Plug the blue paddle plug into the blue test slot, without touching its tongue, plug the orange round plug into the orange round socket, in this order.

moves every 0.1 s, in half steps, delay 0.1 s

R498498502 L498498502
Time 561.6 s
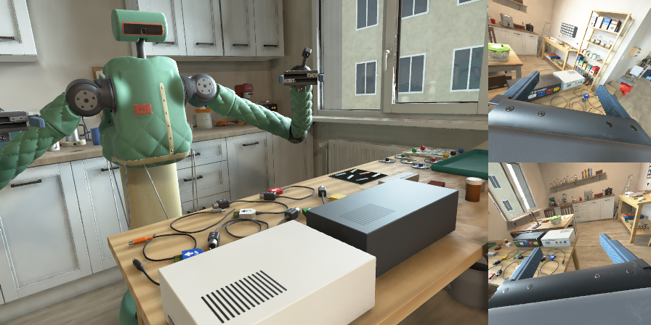C513 R370509413576507435435498424110e242574509 L542493488483507402401495516110e562555649

hold
L498500500
L497502495500502500500
L495508491502504502500
L494512487502504502500
L493518481504506503500
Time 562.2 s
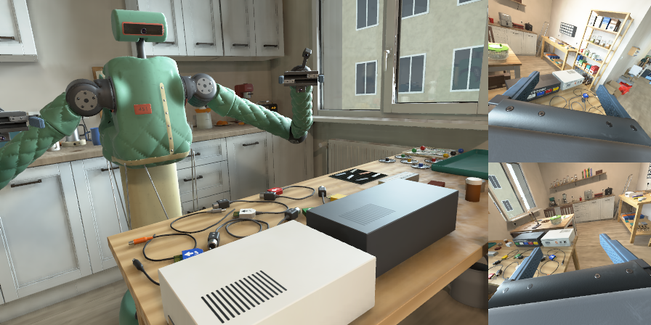C513 R370509413576507435435498424110e242574509 L541493487482507402402495518110e562555648

L489520476504508503500
L486526472503510505500
L481530467503510505500
L479532463505512505500
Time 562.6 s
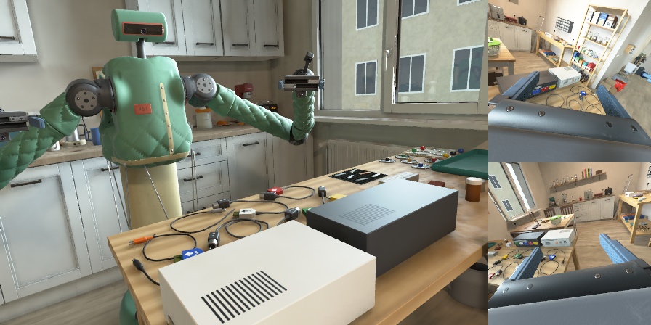C513 R370509413576507435435498424110e242574509 L540498483478509403403493522110e562557643

L474536460505514505500e501514452
L468538455505516505500e501512450
L463540450505516505500e502512444
L455542447505518505500e499514435
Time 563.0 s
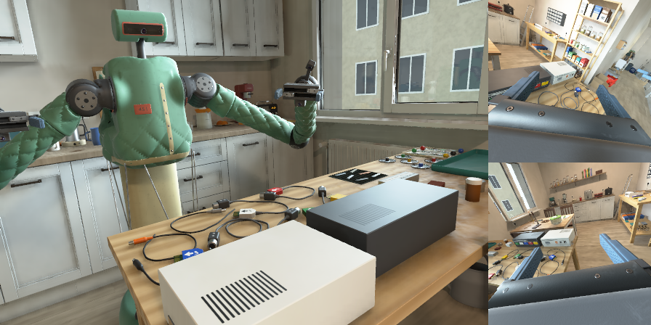C513 R370509413576507435435498424110e242574509 L534506473467512406406488531110e563560635

L450546444506520503500e500514431
L444544441506522503500e501510427
L438544440506522503500e499506423
L432544439506524503500e498504421
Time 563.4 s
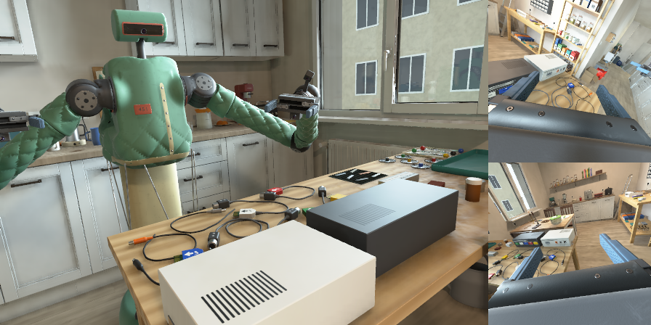C513 R370509413576507435435498424110e242574509 L524516461454514412412483544110e563562622

L426546441506526503500e496502417
L420546440506526503500e497498413
L416544439506526501500e497492411
L411544442504526501500e495488408
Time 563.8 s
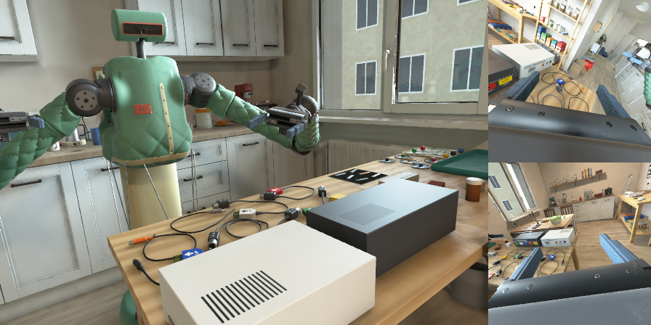C513 R370509413576507435435498424110e242574509 L511525449441516421420480556110e563562606

R499496504 L407544446504528501500e494484406
L405544448504528499500e492478404
L406542450504528499500e490472402
L410544454503526496500e490468405
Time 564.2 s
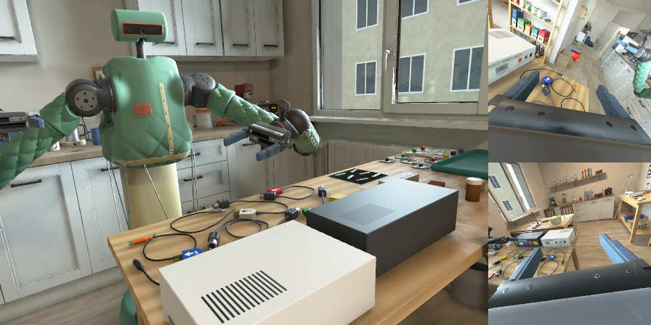C513 R370509413576507435435498424110e242574509 L493535436426518435432477570110e562558588

L409546456503526496500e488464403
L413544459503526494500e486458403
L420542464503524494500e485452407
L424542467503524492500e483448409
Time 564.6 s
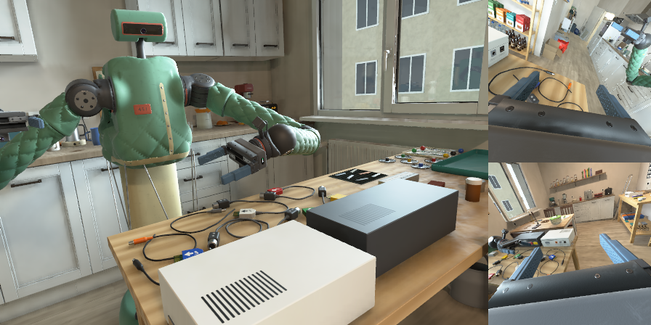C513 R370509413576507435435498424110e242574509 L471546425415522452448477582110e560551569

L434542470501520490500e481446412
L439542473501520490500e478444416
L449542474501518490500e478440418
L461540476501516490500e477436422
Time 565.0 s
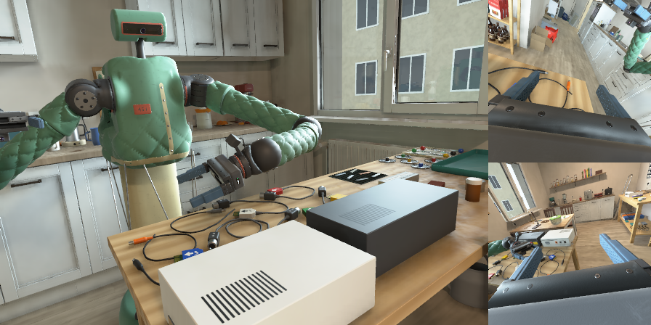C513 R370509413576507435435498424110e242574509 L457555418410527467461478589110e557539552

L469538475500514488500e475436425
L477534474498512488500e472434429
L487532476498512488500e471436435
L495526477498510488500e471436439
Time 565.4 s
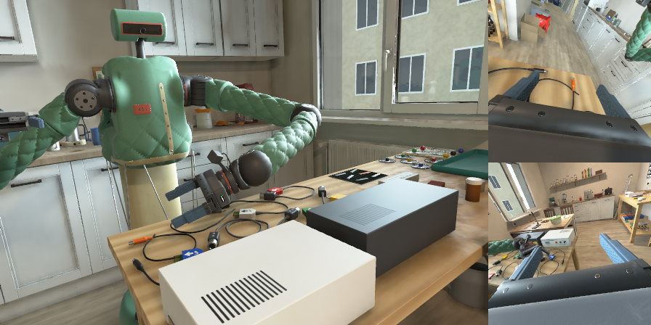C513 R370509413576507435435498424110e242574509 L450563413409533476468480593110e553526539

L504524476498508486500e470436443
L511522477496508485500e469436447
L516518476496506485500e467440449
L522510477496504487500e470444457
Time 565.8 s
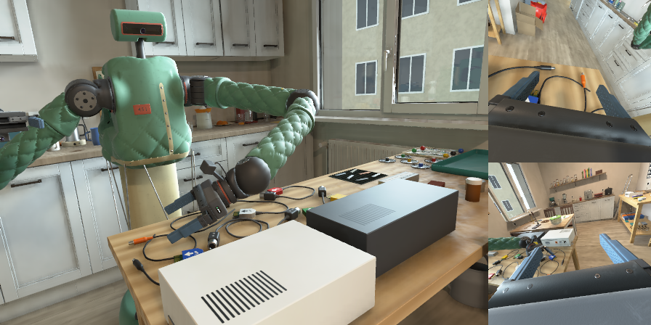C513 R370509413576507435435498424110e242574509 L450570407411542482474485595110e549512528

L524506477496504487500e469448461
L530504478494504487500e469450463
L530500478494504487500e467454463
L531496478494502487500e470458467
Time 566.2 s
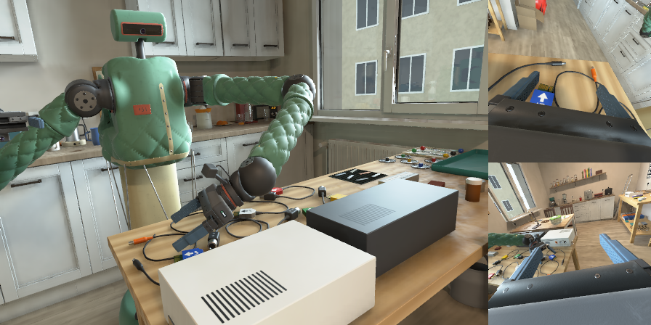C513 R370509413576507435435498424110e242574509 L455572402414549483476490597110e544500522

L529494482496502489500e472468472
Re499496494 L527494484495500491500e474472474
L526490486495500491500e475474476
L522494489497500493500e475480478
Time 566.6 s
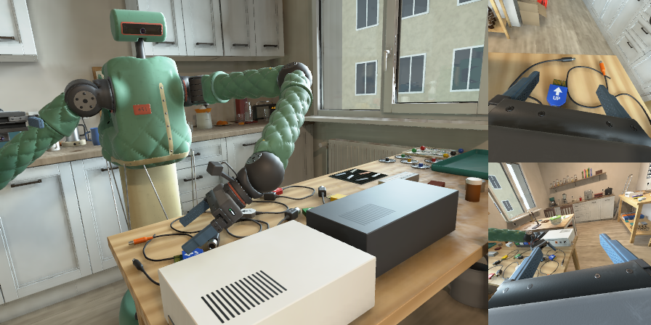C513 R370509413576507435435498424110e242574509 L461572397418554482477496597110e541490518

L520490491497502493500e477488478
L515490492e480494483
L513494496499500496500e484500486
Le486502488
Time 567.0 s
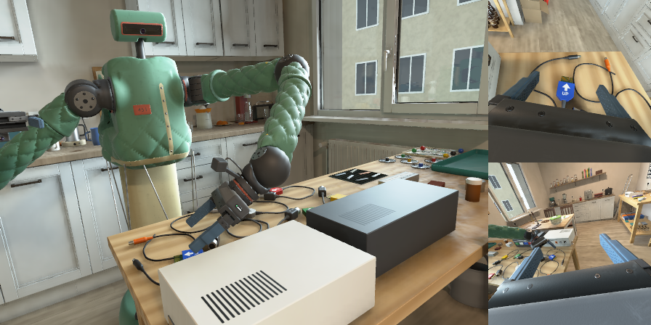C513 R370509413576507435435498424110e242574509 L465571394420558482477499597110e538485516

L502496502498500500500
hold
hold
hold
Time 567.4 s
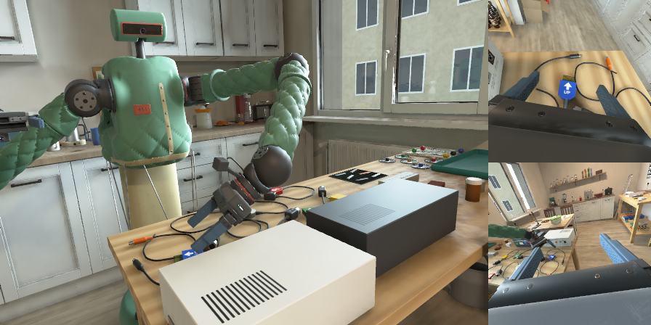C513 R370509413576507435435498424110e242574509 L466571394421558481477500597110e538484516

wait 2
L501494506
hold
L501494504
hold
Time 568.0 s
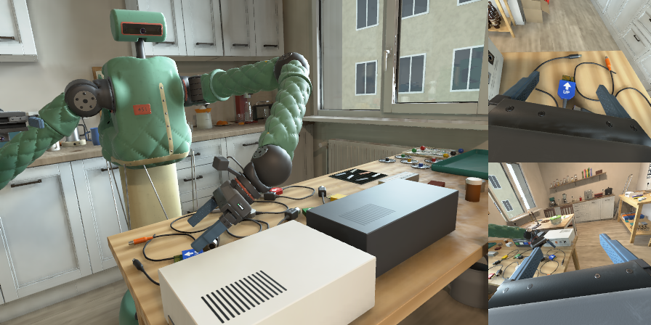C513 R370509413576507435435498424110e242574509 L466570394421558481477500597110e538484516

hold
L498504502500500500460
L496514501500498500460
L493520503500498500460
L493520503500498500461
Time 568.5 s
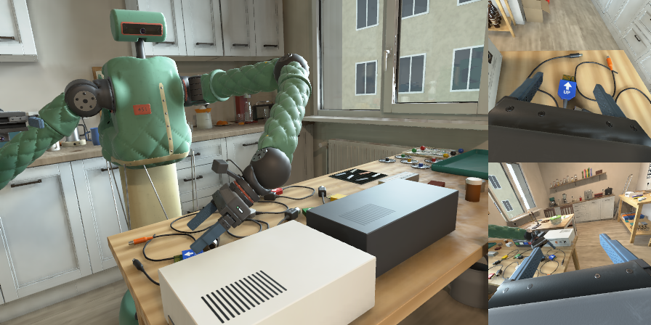C513 R370509413576507435435498424110e242574509 L465572394421558481476500597086e538485516

L494518501500498500500
L494518501500496500500
L494518501
L493518503
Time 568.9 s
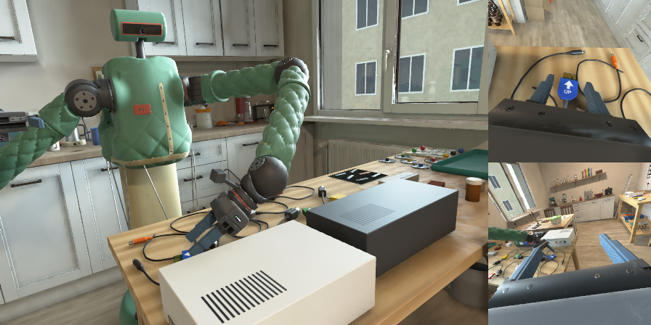C513 R370509413576507435435498424110e242574509 L464577394421558480474500597058e537488515

L493516503
L495514503
L498506502
hold
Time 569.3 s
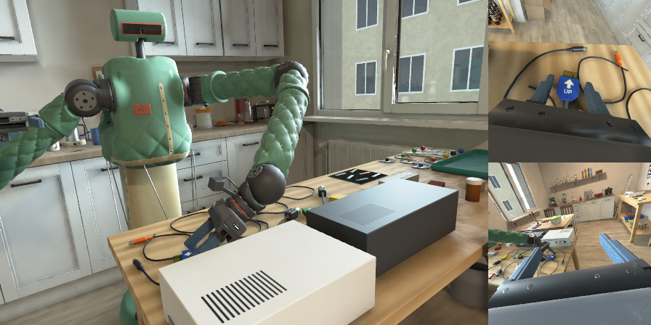C513 R370509413576507435435498424110e242574509 L462581394421558480474499597058e537491515

hold
L501496504498500500460
L501496504498500500460
L502498502500500500460
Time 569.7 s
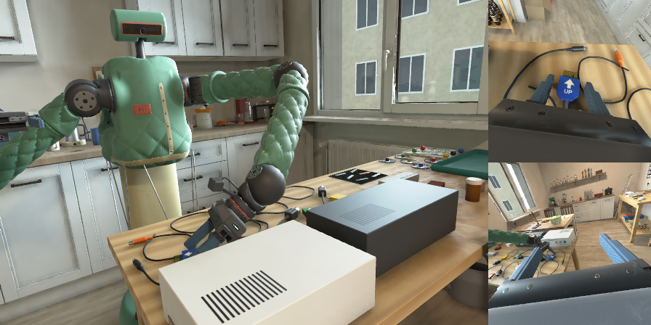C513 R370509413576507435435498424110e242574509 L462581394421558479474500597054e537491515

L500496502500500500460
L500496502500500500490
L500496502500500500490
L500496502500500500490
hold
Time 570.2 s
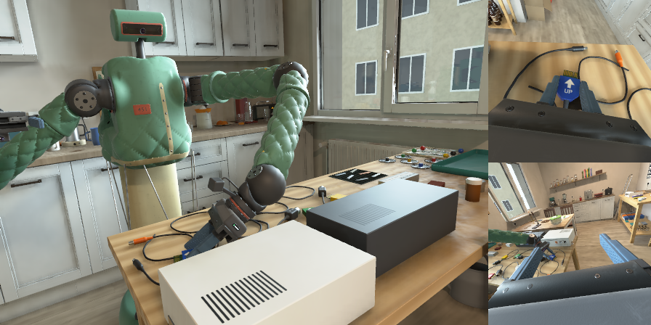C513 R370509413576507435435498424110e242574509 L462581394421558479474500597039e537491514

hold
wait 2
L503486505e489500490
L507476505e491490493
L509462505500498500500
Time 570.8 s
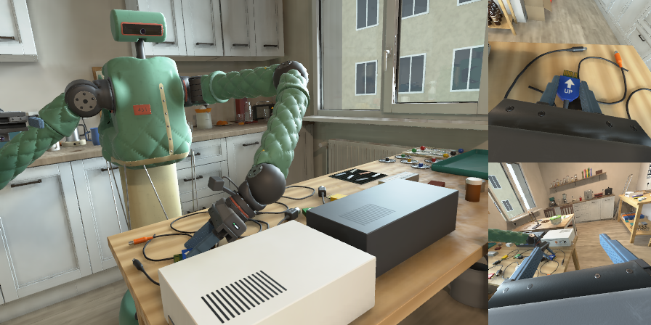C513 R370509413576507435435498424110e242574509 L463580394421558479474500597039e537490514

L511456506500494500500
L515446506500486500500
L519438507500476500500
L531434509500468500500
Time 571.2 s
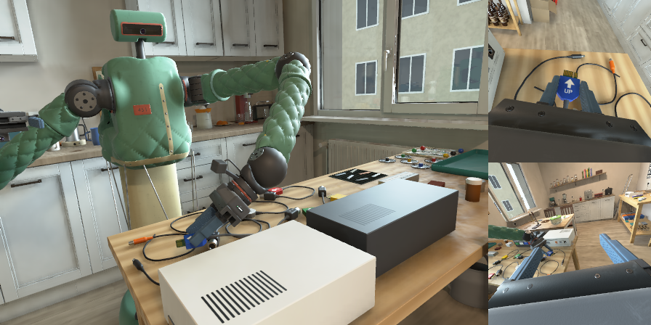C513 R370509413576507435435498424110e242574509 L465571394423558474468500595039e539483518

L539432512500462500500
L550438516500462500500e526438542
L560446519500460500500e524436544
L567458524500460500500
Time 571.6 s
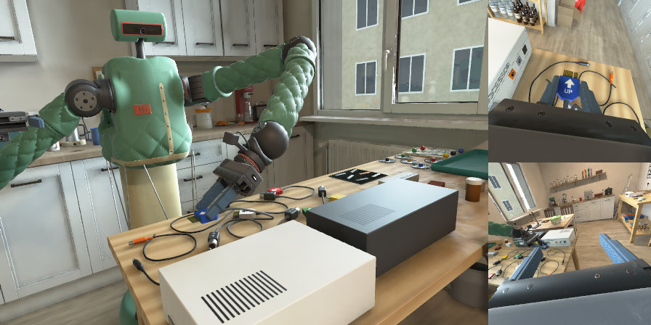C513 R370509413576507435435498424110e242574509 L474558396433558455444500583039e547470527

L571472527500460500500
L577482528500460498500
L577490528500460498500
L578496530500460500500
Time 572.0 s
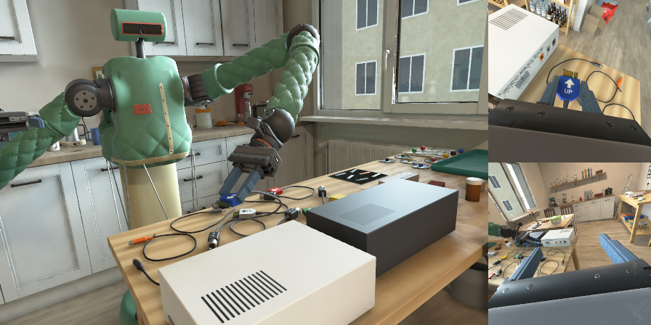C513 R370509413576507435435498424110e242574509 L486554401446558439425500566039e552458539

L576500531500460500500
L580502532500458500500
L578502532500460500500
L580502532500460498500
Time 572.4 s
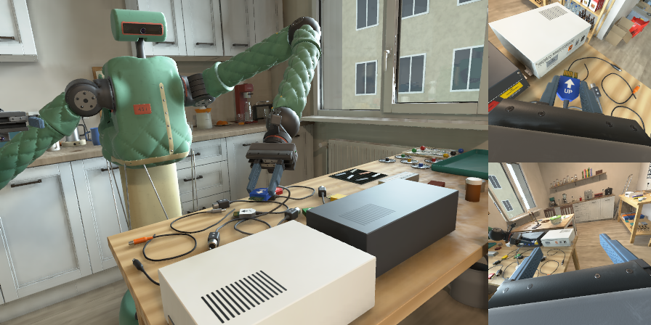C513 R370509413576507435435498424110e242574509 L503554407466558426409500542039e555451547

L578504530500460498500
L577508529500460500500e497484508
L577512529500460500500e501496506
L578516530500458500500e509512507
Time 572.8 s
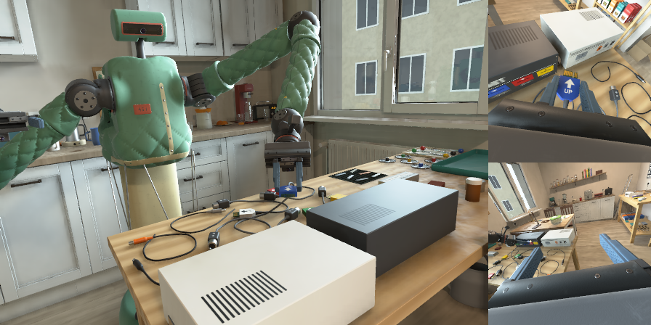C513 R370509413576507435435498424110e242574509 L521556413491558419401500511039e556445552

L577518529500458500500e517526509
L573524529500460500500e525544512
L565526524500460500500e527562508
L558526521500460500500e529574508
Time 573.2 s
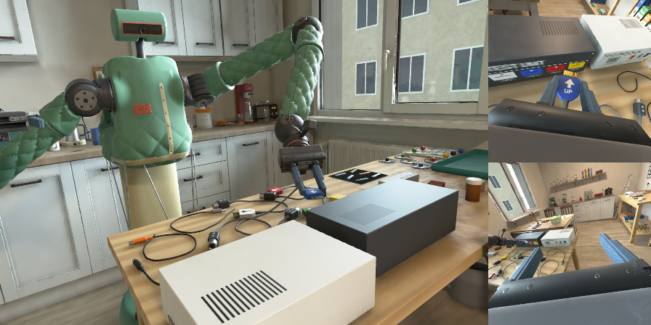C513 R370509413576507435435498424110e242574509 L536560419514559420402500482039e560448557

L550524517500460500500e527578506
L544524517500464500500e522576501
L538522516500468500500e517572496
L529518512500476498500e511556496
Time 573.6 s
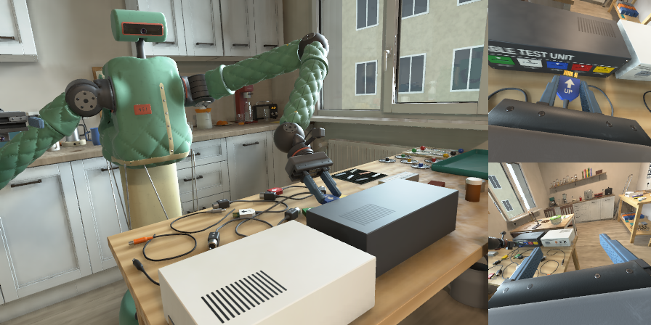C513 R370509413576507435435498424110e242574509 L546566422535559427410500457039e566463560

L525516512500482498500e505548491
L519512509498488500500e507542497
L513506506e506538499
L508502503e504532499
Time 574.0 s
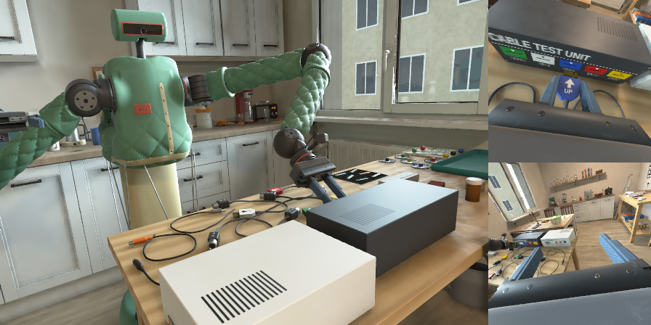C513 R370509413576507435435498424110e242574509 L551570423544559432416500446039e569472562

L504498499500500500500e504526501
hold
hold
L502496502
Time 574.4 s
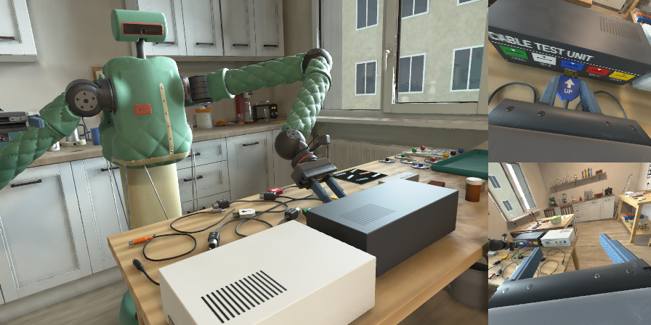C513 R370509413576507435435498424110e242574509 L552570423544559432416500446039e570476563

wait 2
L505496495498498500500
L508496487
L508498487500498500500
L507498491
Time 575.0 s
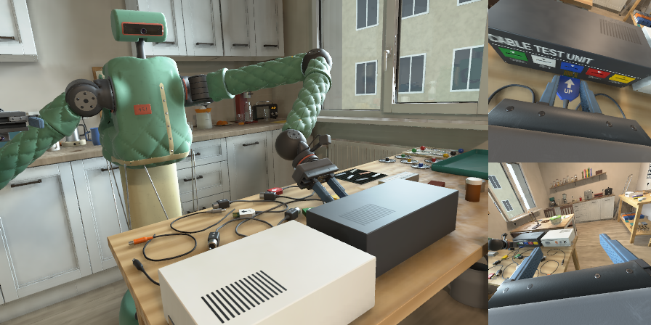C513 R370509413576507435435498424110e242574509 L553570421545558432416500445039e570477562

L505496495
L505496497
L505496497
L505496497
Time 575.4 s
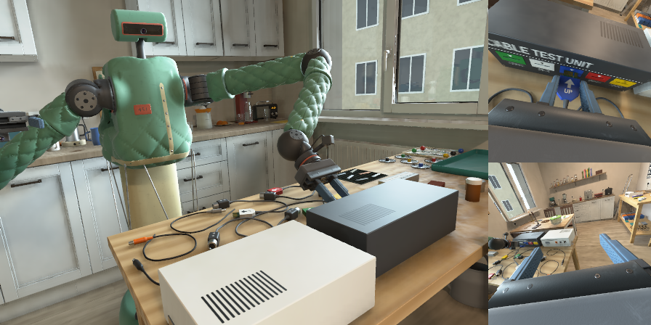C513 R370509413576507435435498424110e242574509 L554570420545559433417500445039e569477561

hold
L502496500
hold
hold
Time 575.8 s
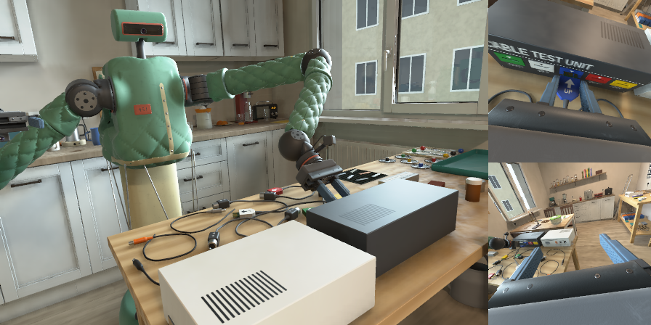C513 R370509413576507435435498424110e242574509 L554570419545559433417500445039e569477560

L504496499
L507496493
L510496489
L510496487
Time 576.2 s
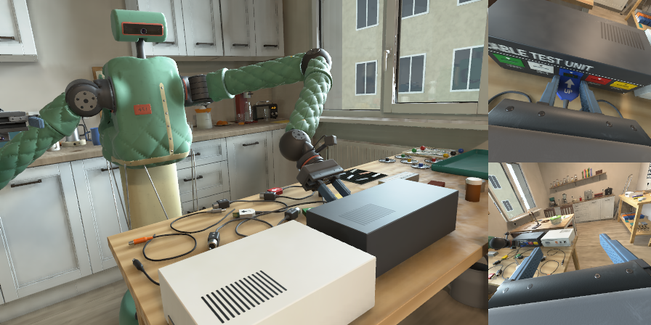C513 R370509413576507435435498424110e242574509 L555570418545559433417500445039e569477560

L510496487
L512496488
L514496486
L514496484
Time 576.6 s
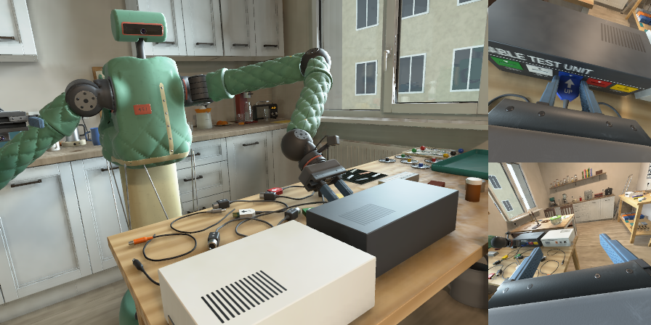C513 R370509413576507435435498424110e242574509 L556570416544560433417500445039e568477558

L512496488
hold
hold
L507496497
L502496502
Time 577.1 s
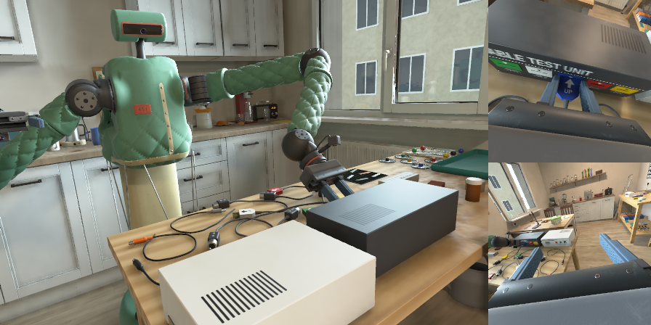C513 R370509413576507435435498424110e242574509 L556570416544560433417500445039e568477558

L499496506
L499496508
hold
hold
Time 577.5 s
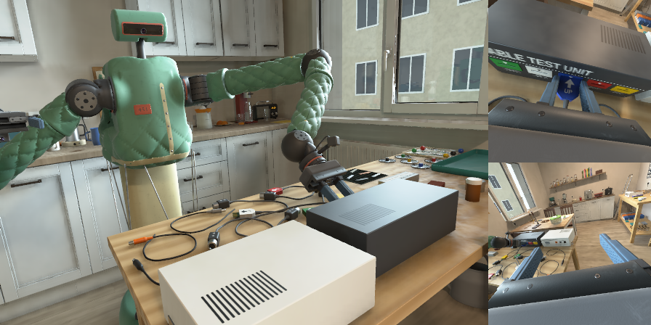C513 R370510412576507435435498424110e242574509 L556570416545558432417500445039e568477559

hold
hold
L499496504
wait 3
L501496504500500500515
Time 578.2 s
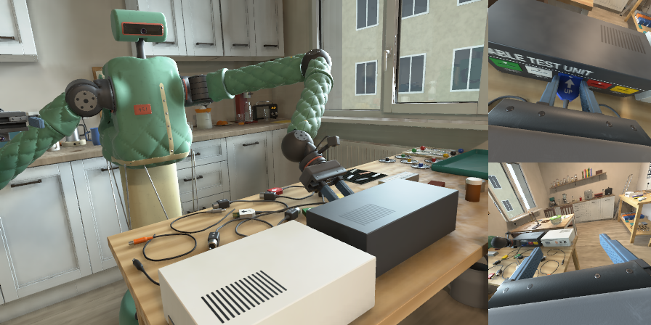C513 R370509413576507435435498424110e242574509 L556570416545559432417500445039e568477559

hold
hold
hold
hold
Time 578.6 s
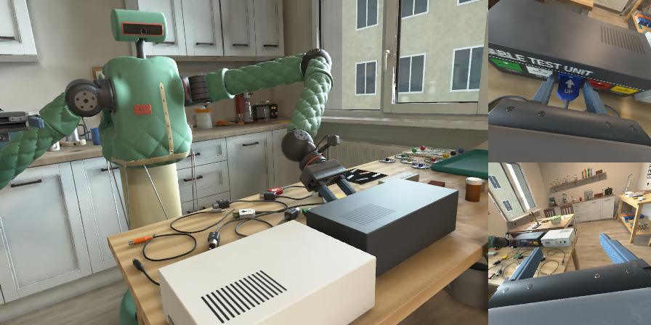C513 R370509413576507435435498424110e242574509 L556570416545559433417500445054e568477559

hold
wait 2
L494486511
L489474521
L482460526
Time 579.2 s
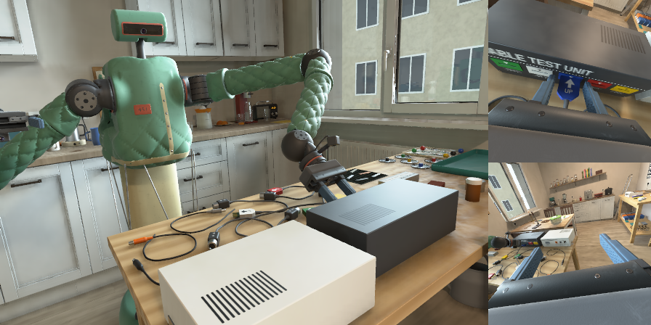C513 R370509413576507435435498424110e242574509 L556569417545559433417500445054e568477559

L476454529
L458452526500508500500
L442454526500516500500
L425462517500526500500
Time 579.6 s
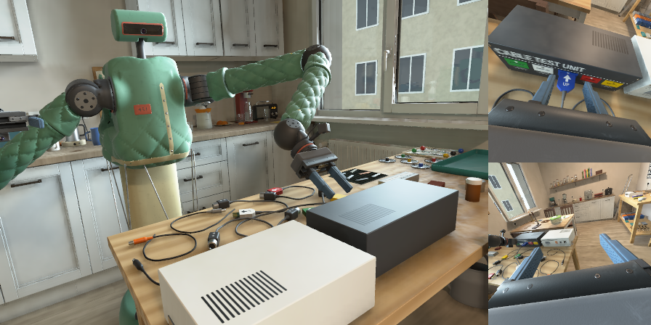C513 R370509413576507435435498424110e242574509 L550561422544559432416500446054e570472564

L412474509500534500500e496482499
L405486500500538502500e492488487
L402492494500538502500e491492480
L400498491500538500500e488498472
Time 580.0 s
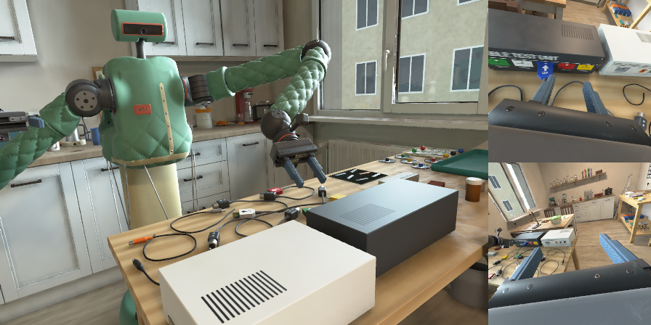C513 R370509413576507435435498424110e242574509 L533556423528558424406500466054e570468566

L402500492500540500497e486498470
L404502492500540502500e485496467
L402502494500540502500
L402502494500538500500
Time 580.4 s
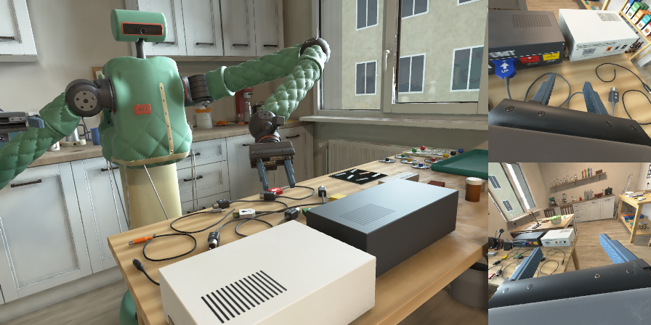C513 R370509413576507435435498424110e242574509 L512556421506559419400500493054e568466562

L404502494500538500493
L402502494500540500500
L406502494500538500496
L402502496500538500500
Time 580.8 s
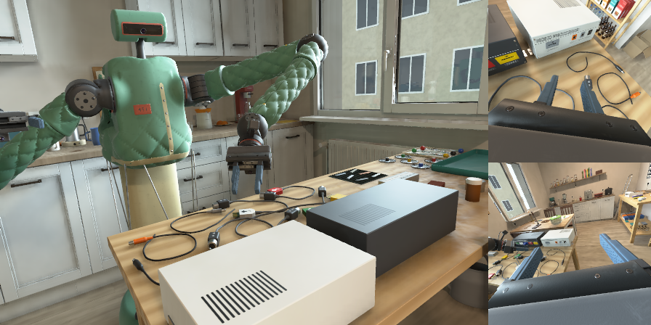C513 R370509413576507435435498424110e242574509 L492557419484559421402500520044e563464554

L404506496500538502496
L401510498500540502500
L405514498500540500497
L405516498500540500500
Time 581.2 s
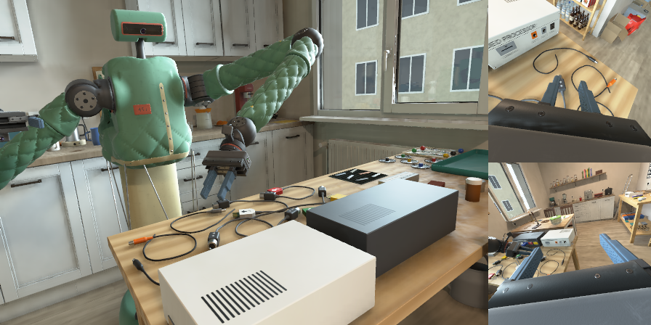C513 R370509413576507435435498424110e242574509 L472559417463559428411500546036e556460544

L405522498500540500497
L413526499500538500500
L419526500500538500500
L427526501500538500500
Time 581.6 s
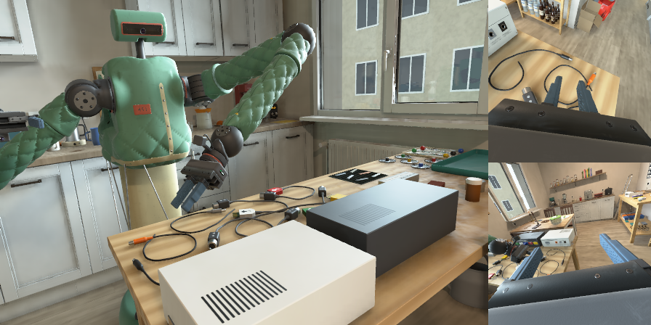C513 R370509413576507435435498424110e242574509 L453564416445559441427500568030e547459531

L437524503500538500500
L447522504500536500500e446508443
L455520503500532500500e449512448
L465516503500524500500e459512460
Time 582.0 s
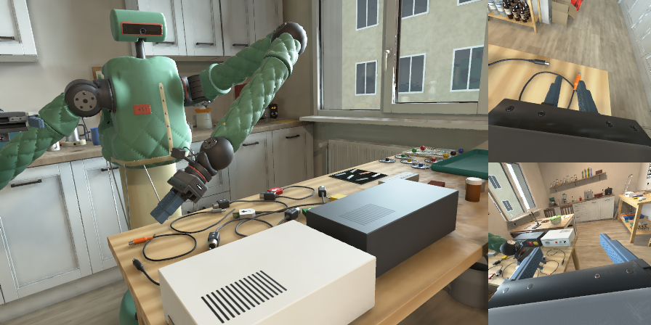C513 R370509413576507435435498424110e242574509 L440569416433559456445500584030e536459520

L471512504500516500500e466514467
L479506503500510500500e474512474
L488504502e483514481
L494500501e488512486
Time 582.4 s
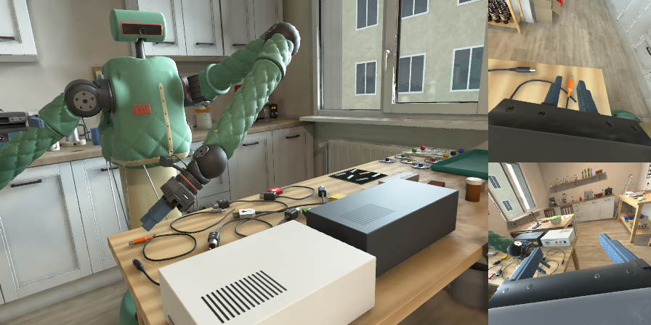C513 R370509413576507435435498424110e242574509 L432573416426559468460500592030e531460515

Le490510488
hold
L499498504
hold
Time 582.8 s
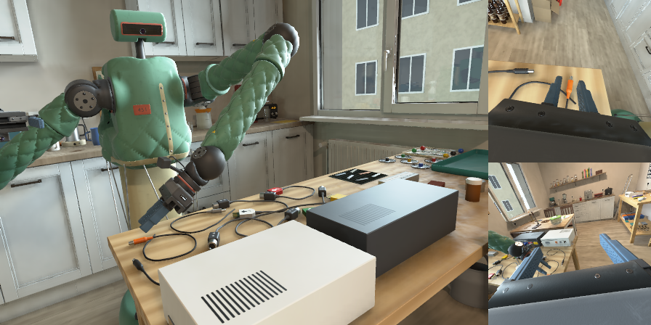C513 R370509413576507435435498424110e242574509 L432574416426559468460500592030e530461514

hold
hold
L496510501
L492522503500502502500
L487530504500504502500
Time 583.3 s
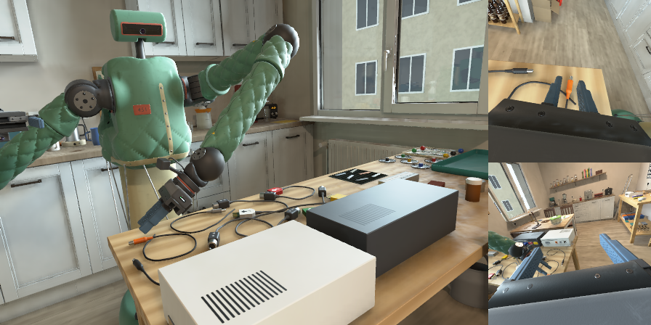C513 R370509413576507435435498424110e242574509 L431575416426559468460500592030e530462514

L487530504
L489524504500502500500
L493516503
hold
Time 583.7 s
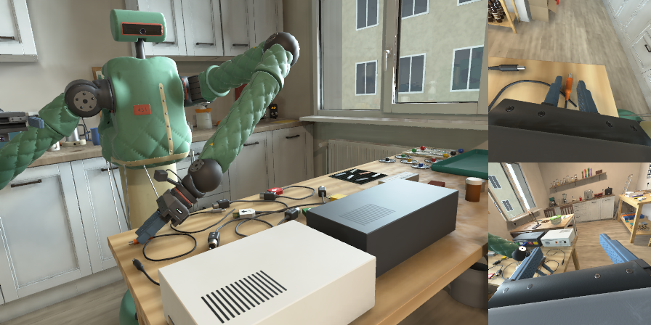C513 R370509413576507435435498424110e242574509 L429581416425559470462500593030e530468512

hold
hold
L502498502498500500470
hold
hold
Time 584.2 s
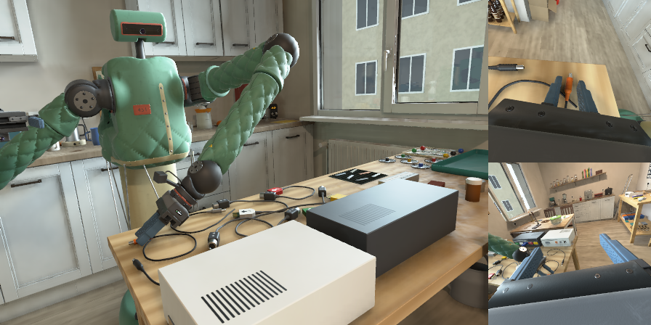C513 R370509413576507435435498424110e242574509 L428582416425559469462500593030e530469511

hold
hold
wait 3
L502490502e485494490
L502484502e483488489
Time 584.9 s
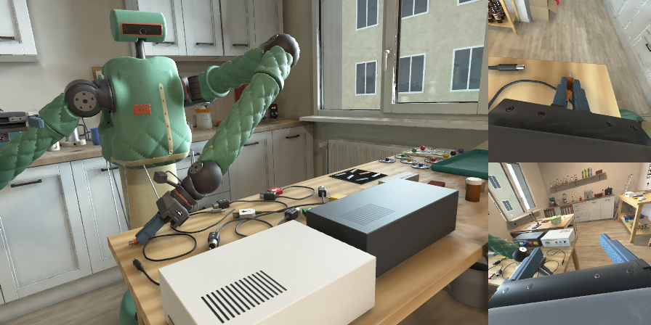C513 R370509413576507435435498424110e242574509 L428582416425559469462500593011e530469511

L502476500e489486494
L504472501
L507468497500494500500
L509464495500488500500
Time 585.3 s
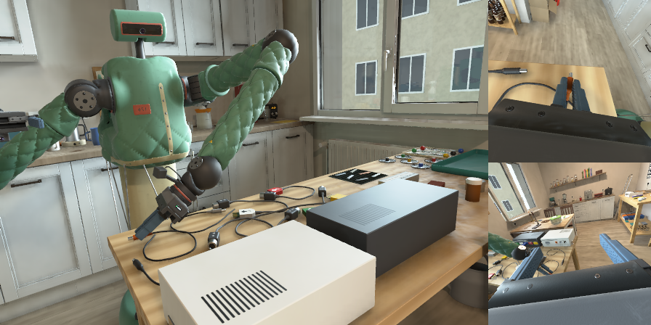C513 R370509413576507435435498424110e242574509 L429578416425559469462501593011e529465512

L511460492500478500500
L516456488500470500500
L521456483500464502500
L530456478500460502500
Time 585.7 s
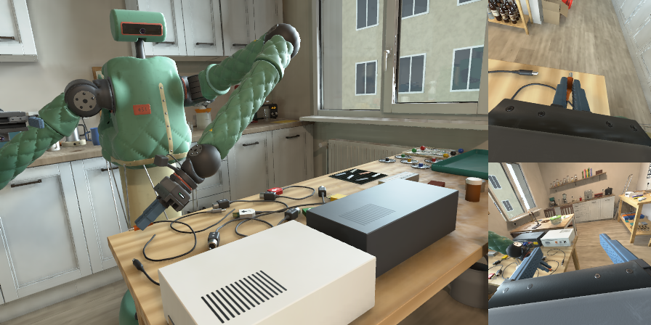C513 R370509413576507435435498424110e242574509 L430572414429559461452500588011e532461515

L534464473500460500500
L541468468498460500500
L543478466498462500500
L547484467498460500500
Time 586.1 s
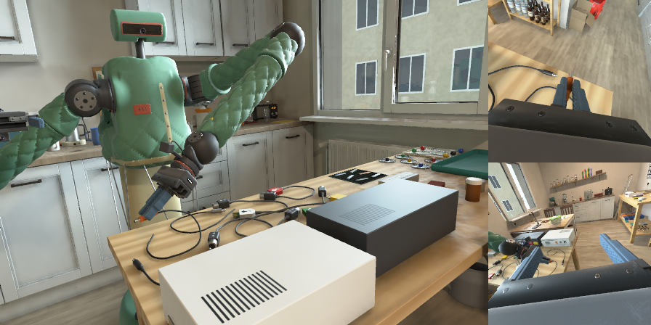C513 R370509413576507435435498424110e242574509 L437564409442559443430500571011e537460520

L550492465500460500500e512536500
L550496465500460500500e510542498
L550500465498462500500e505544493
L549504467498460500500
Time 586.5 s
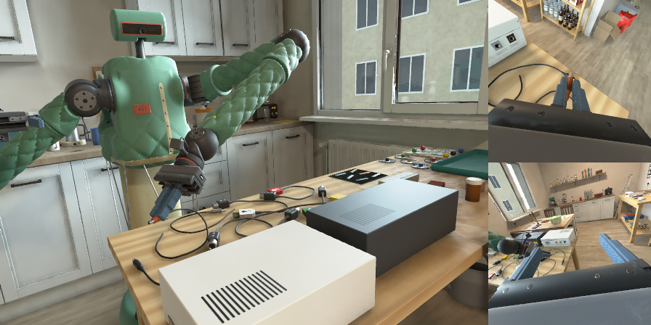C513 R370509413576507435435498424110e242574509 L448562400463559428411500546011e540466522

L549504467498460500500
L547506471500460500500
L545506472498460500500
L542508474498460500500
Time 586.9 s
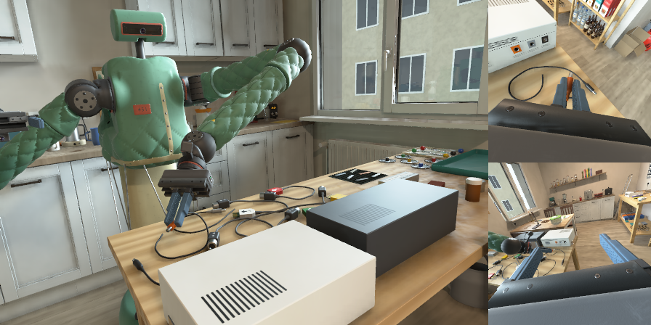C513 R370509413576507435435498424110e242574509 L458564393484558420402500520011e541473521

L540510478498460500500
L537508479500460500500
L533510483500460500500
L531508482498460500500
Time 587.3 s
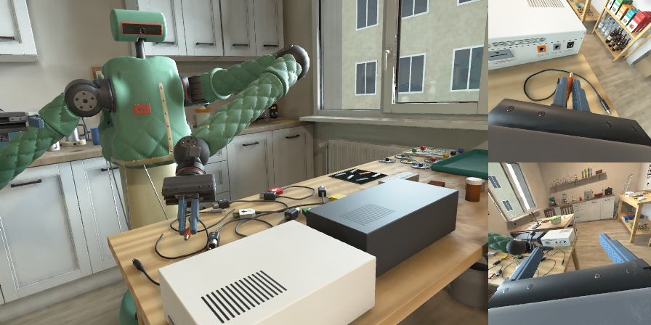C513 R370509413576507435435498424110e242574509 L466566387507558419400500492011e538478517

L528508486498460500500
L526510490500460500500
L524508491500464500500
L519506493498470498500
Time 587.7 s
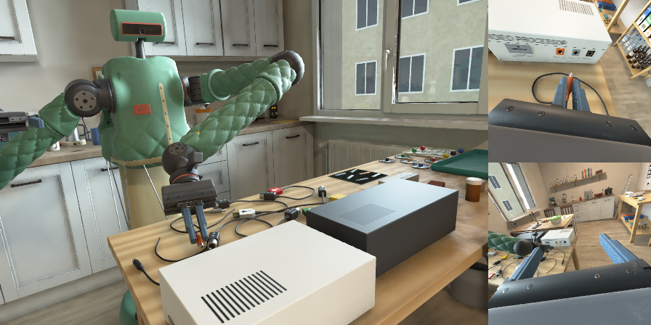C513 R370509413576507435435498424110e242574509 L472569384529558424407500464011e533483511

L517506496498476498500
L513506496500482500500
L510502498500490500500
L507500497500494500500
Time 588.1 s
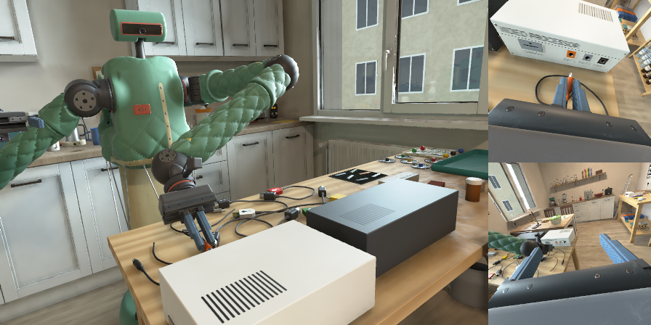C513 R370509413576507435435498424110e242574509 L475571382543557430415500448011e528486507

L504498499
L502498498
L502496500
hold
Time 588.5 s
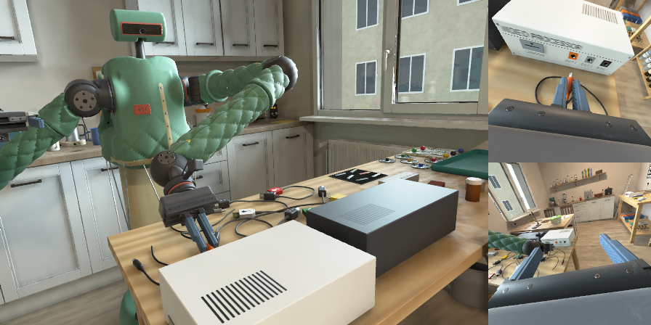C513 R370509413576507435435498424110e242574509 L476571381545557431416500446011e527487507

L502496502
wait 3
L507496493
L514496484
L518496476500498500500
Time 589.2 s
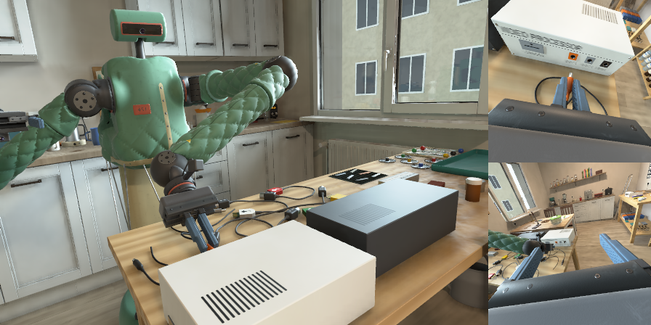C513 R370509413576507435435498424110e242574509 L477571380545557431416500446011e527487506

L518496476498498500500
L517496478498498500500e480510485
L519496481498498500500
L514494486
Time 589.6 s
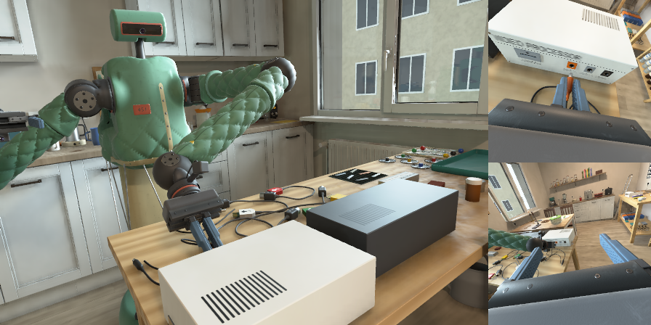C513 R370509413576507435435498424110e242574509 L480571375546557432417500445011e525488505

L507496493
L502496498
L502496500
hold
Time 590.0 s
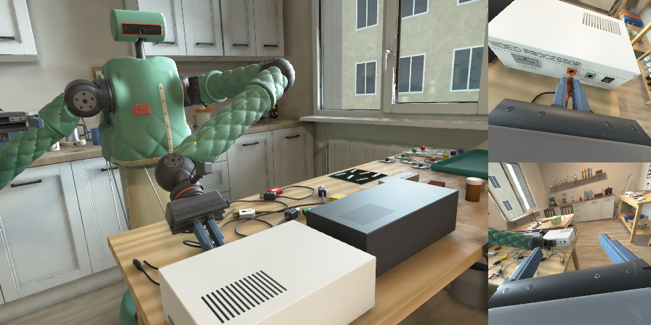C513 R370509413576507435435498424110e242574509 L482571372546557432417500444011e524488505

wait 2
L502498502500498500500
L504498501
L504498499500498500500
L505498497
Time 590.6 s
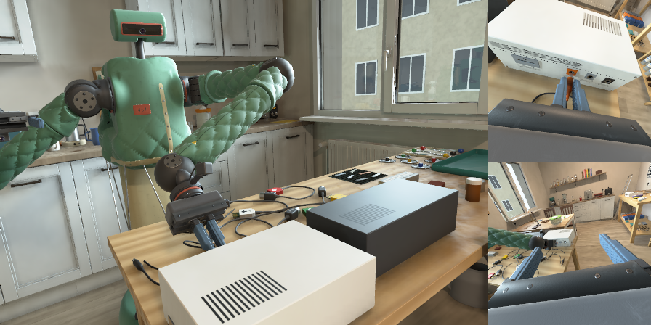C513 R370509413576507435435498424110e242574509 L483571372547557432418500443011e524488504

L503498496
L505498497
hold
L504498499
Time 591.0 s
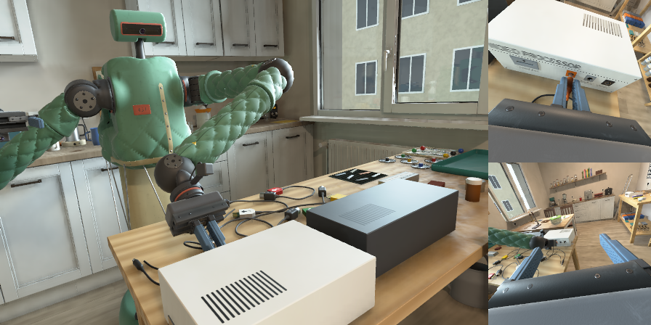C513 R370509413576507435435498424110e242574509 L483571371547557432418500443011e523489504

hold
hold
L507498497
L509498493
L512498490
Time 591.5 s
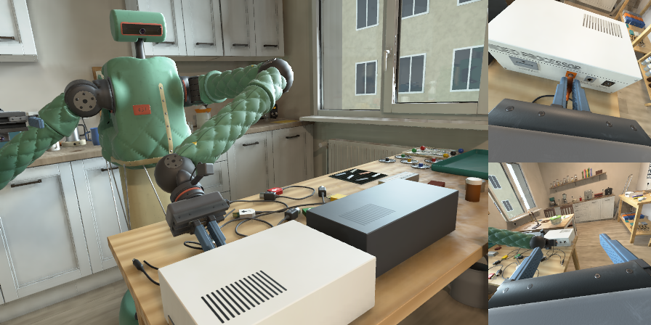C513 R370509413576507435435498424110e242574509 L483571370547557432418500443011e523489504

L512498490
L512498488
L514498486
hold
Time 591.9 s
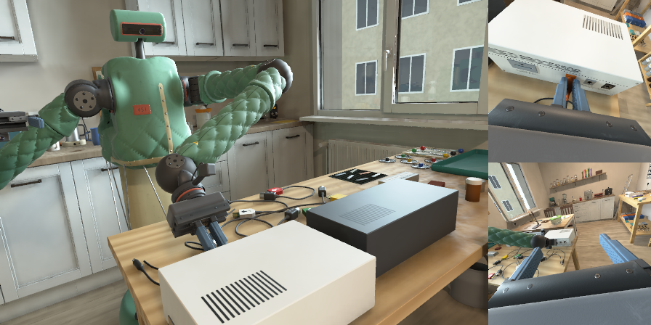C513 R370509413576507435435498424110e242574509 L484571369547557433418500443011e523489503

hold
L507498497
L504498501
L501498504
hold
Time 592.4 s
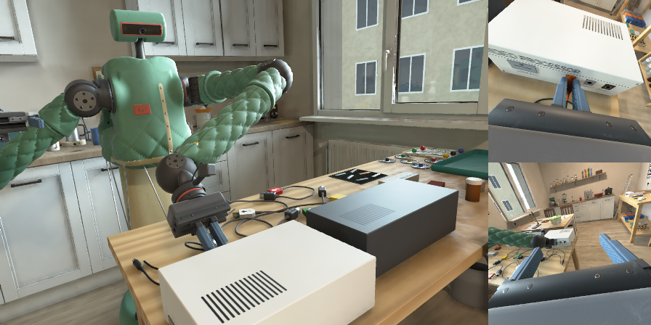C513 R370509413576507435435498424110e242574508 L484571369547557433418500443011e523489504

hold
L499498506
hold
hold
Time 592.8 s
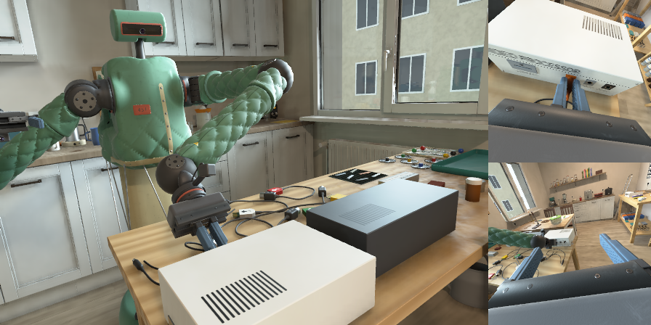C513 R370509413576507435435498424110e242574509 L484571369547556432418500443011e523489504

L501496504500500500500
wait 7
L501496504500500500515
hold
hold
hold
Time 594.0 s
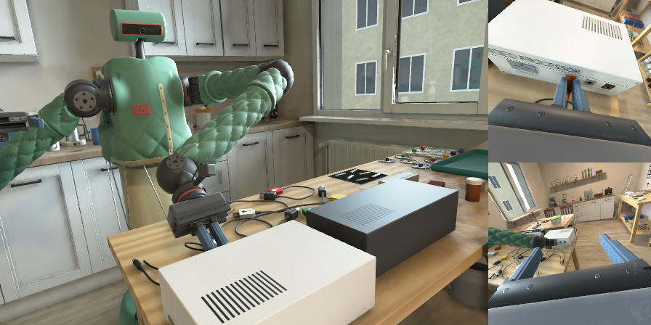C513 R370509413576507435435498424110e242574509 L484571369547556432417500444015e523489504

L500496502
L495490507
L489478517502498500500
L486462528
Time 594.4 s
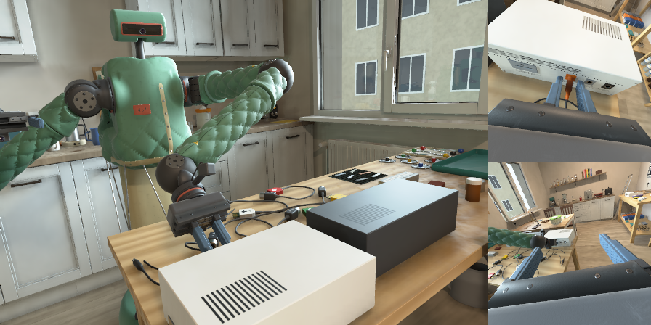C513 R370509413576507435435498424110e242574509 L484570370547557432418500443026e523489504

L481452534500500500511
L475444543
L471440548500500500529
L470444550
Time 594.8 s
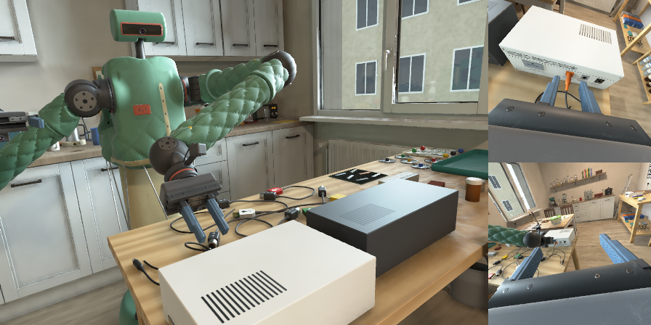C513 R370509413576507435435498424110e242574509 L479561377547557432418500443048e526483506

L471450546500500500517e499468504
L476460541
L479466535500500500507
L483476530
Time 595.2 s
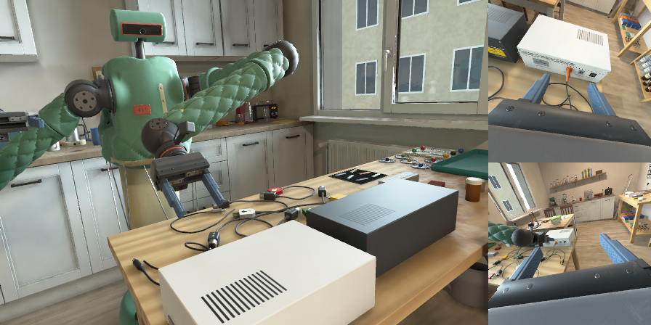C513 R370509413576507435435498424110e242574509 L474552385547557432418500443072e528475509

L489480523
L494486513
L497492508
hold
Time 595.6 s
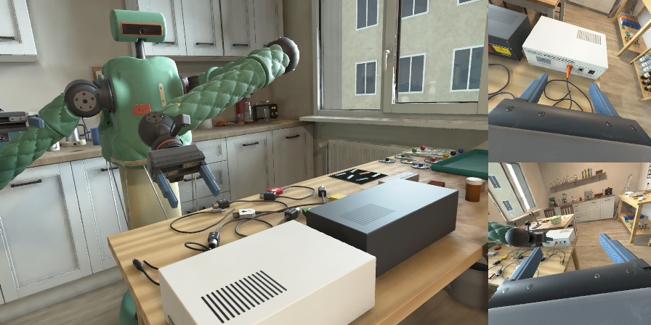C513 R370509413576507435435498424110e242574509 L471549389547557432418500443079e529472510

hold
hold
hold
hold
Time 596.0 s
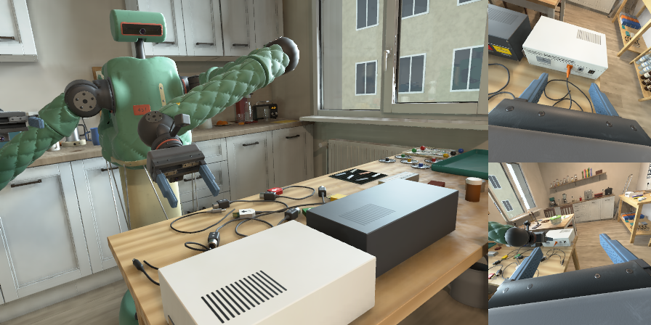C513 R370509413576507435435498424110e242574509 L471549389547557432418500443079e529472510

hold
hold
hold
hold
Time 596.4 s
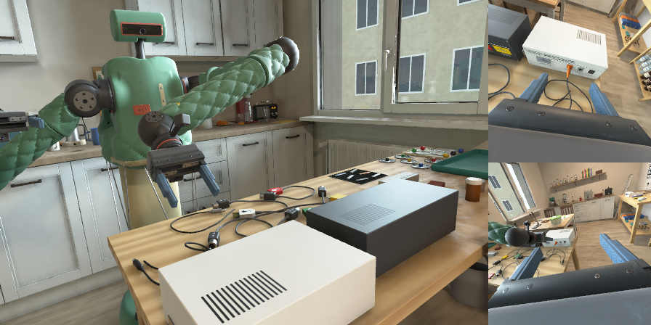C513 R370509413576507435435498424110e242574509 L471549389547557432418500443079e529472510

done
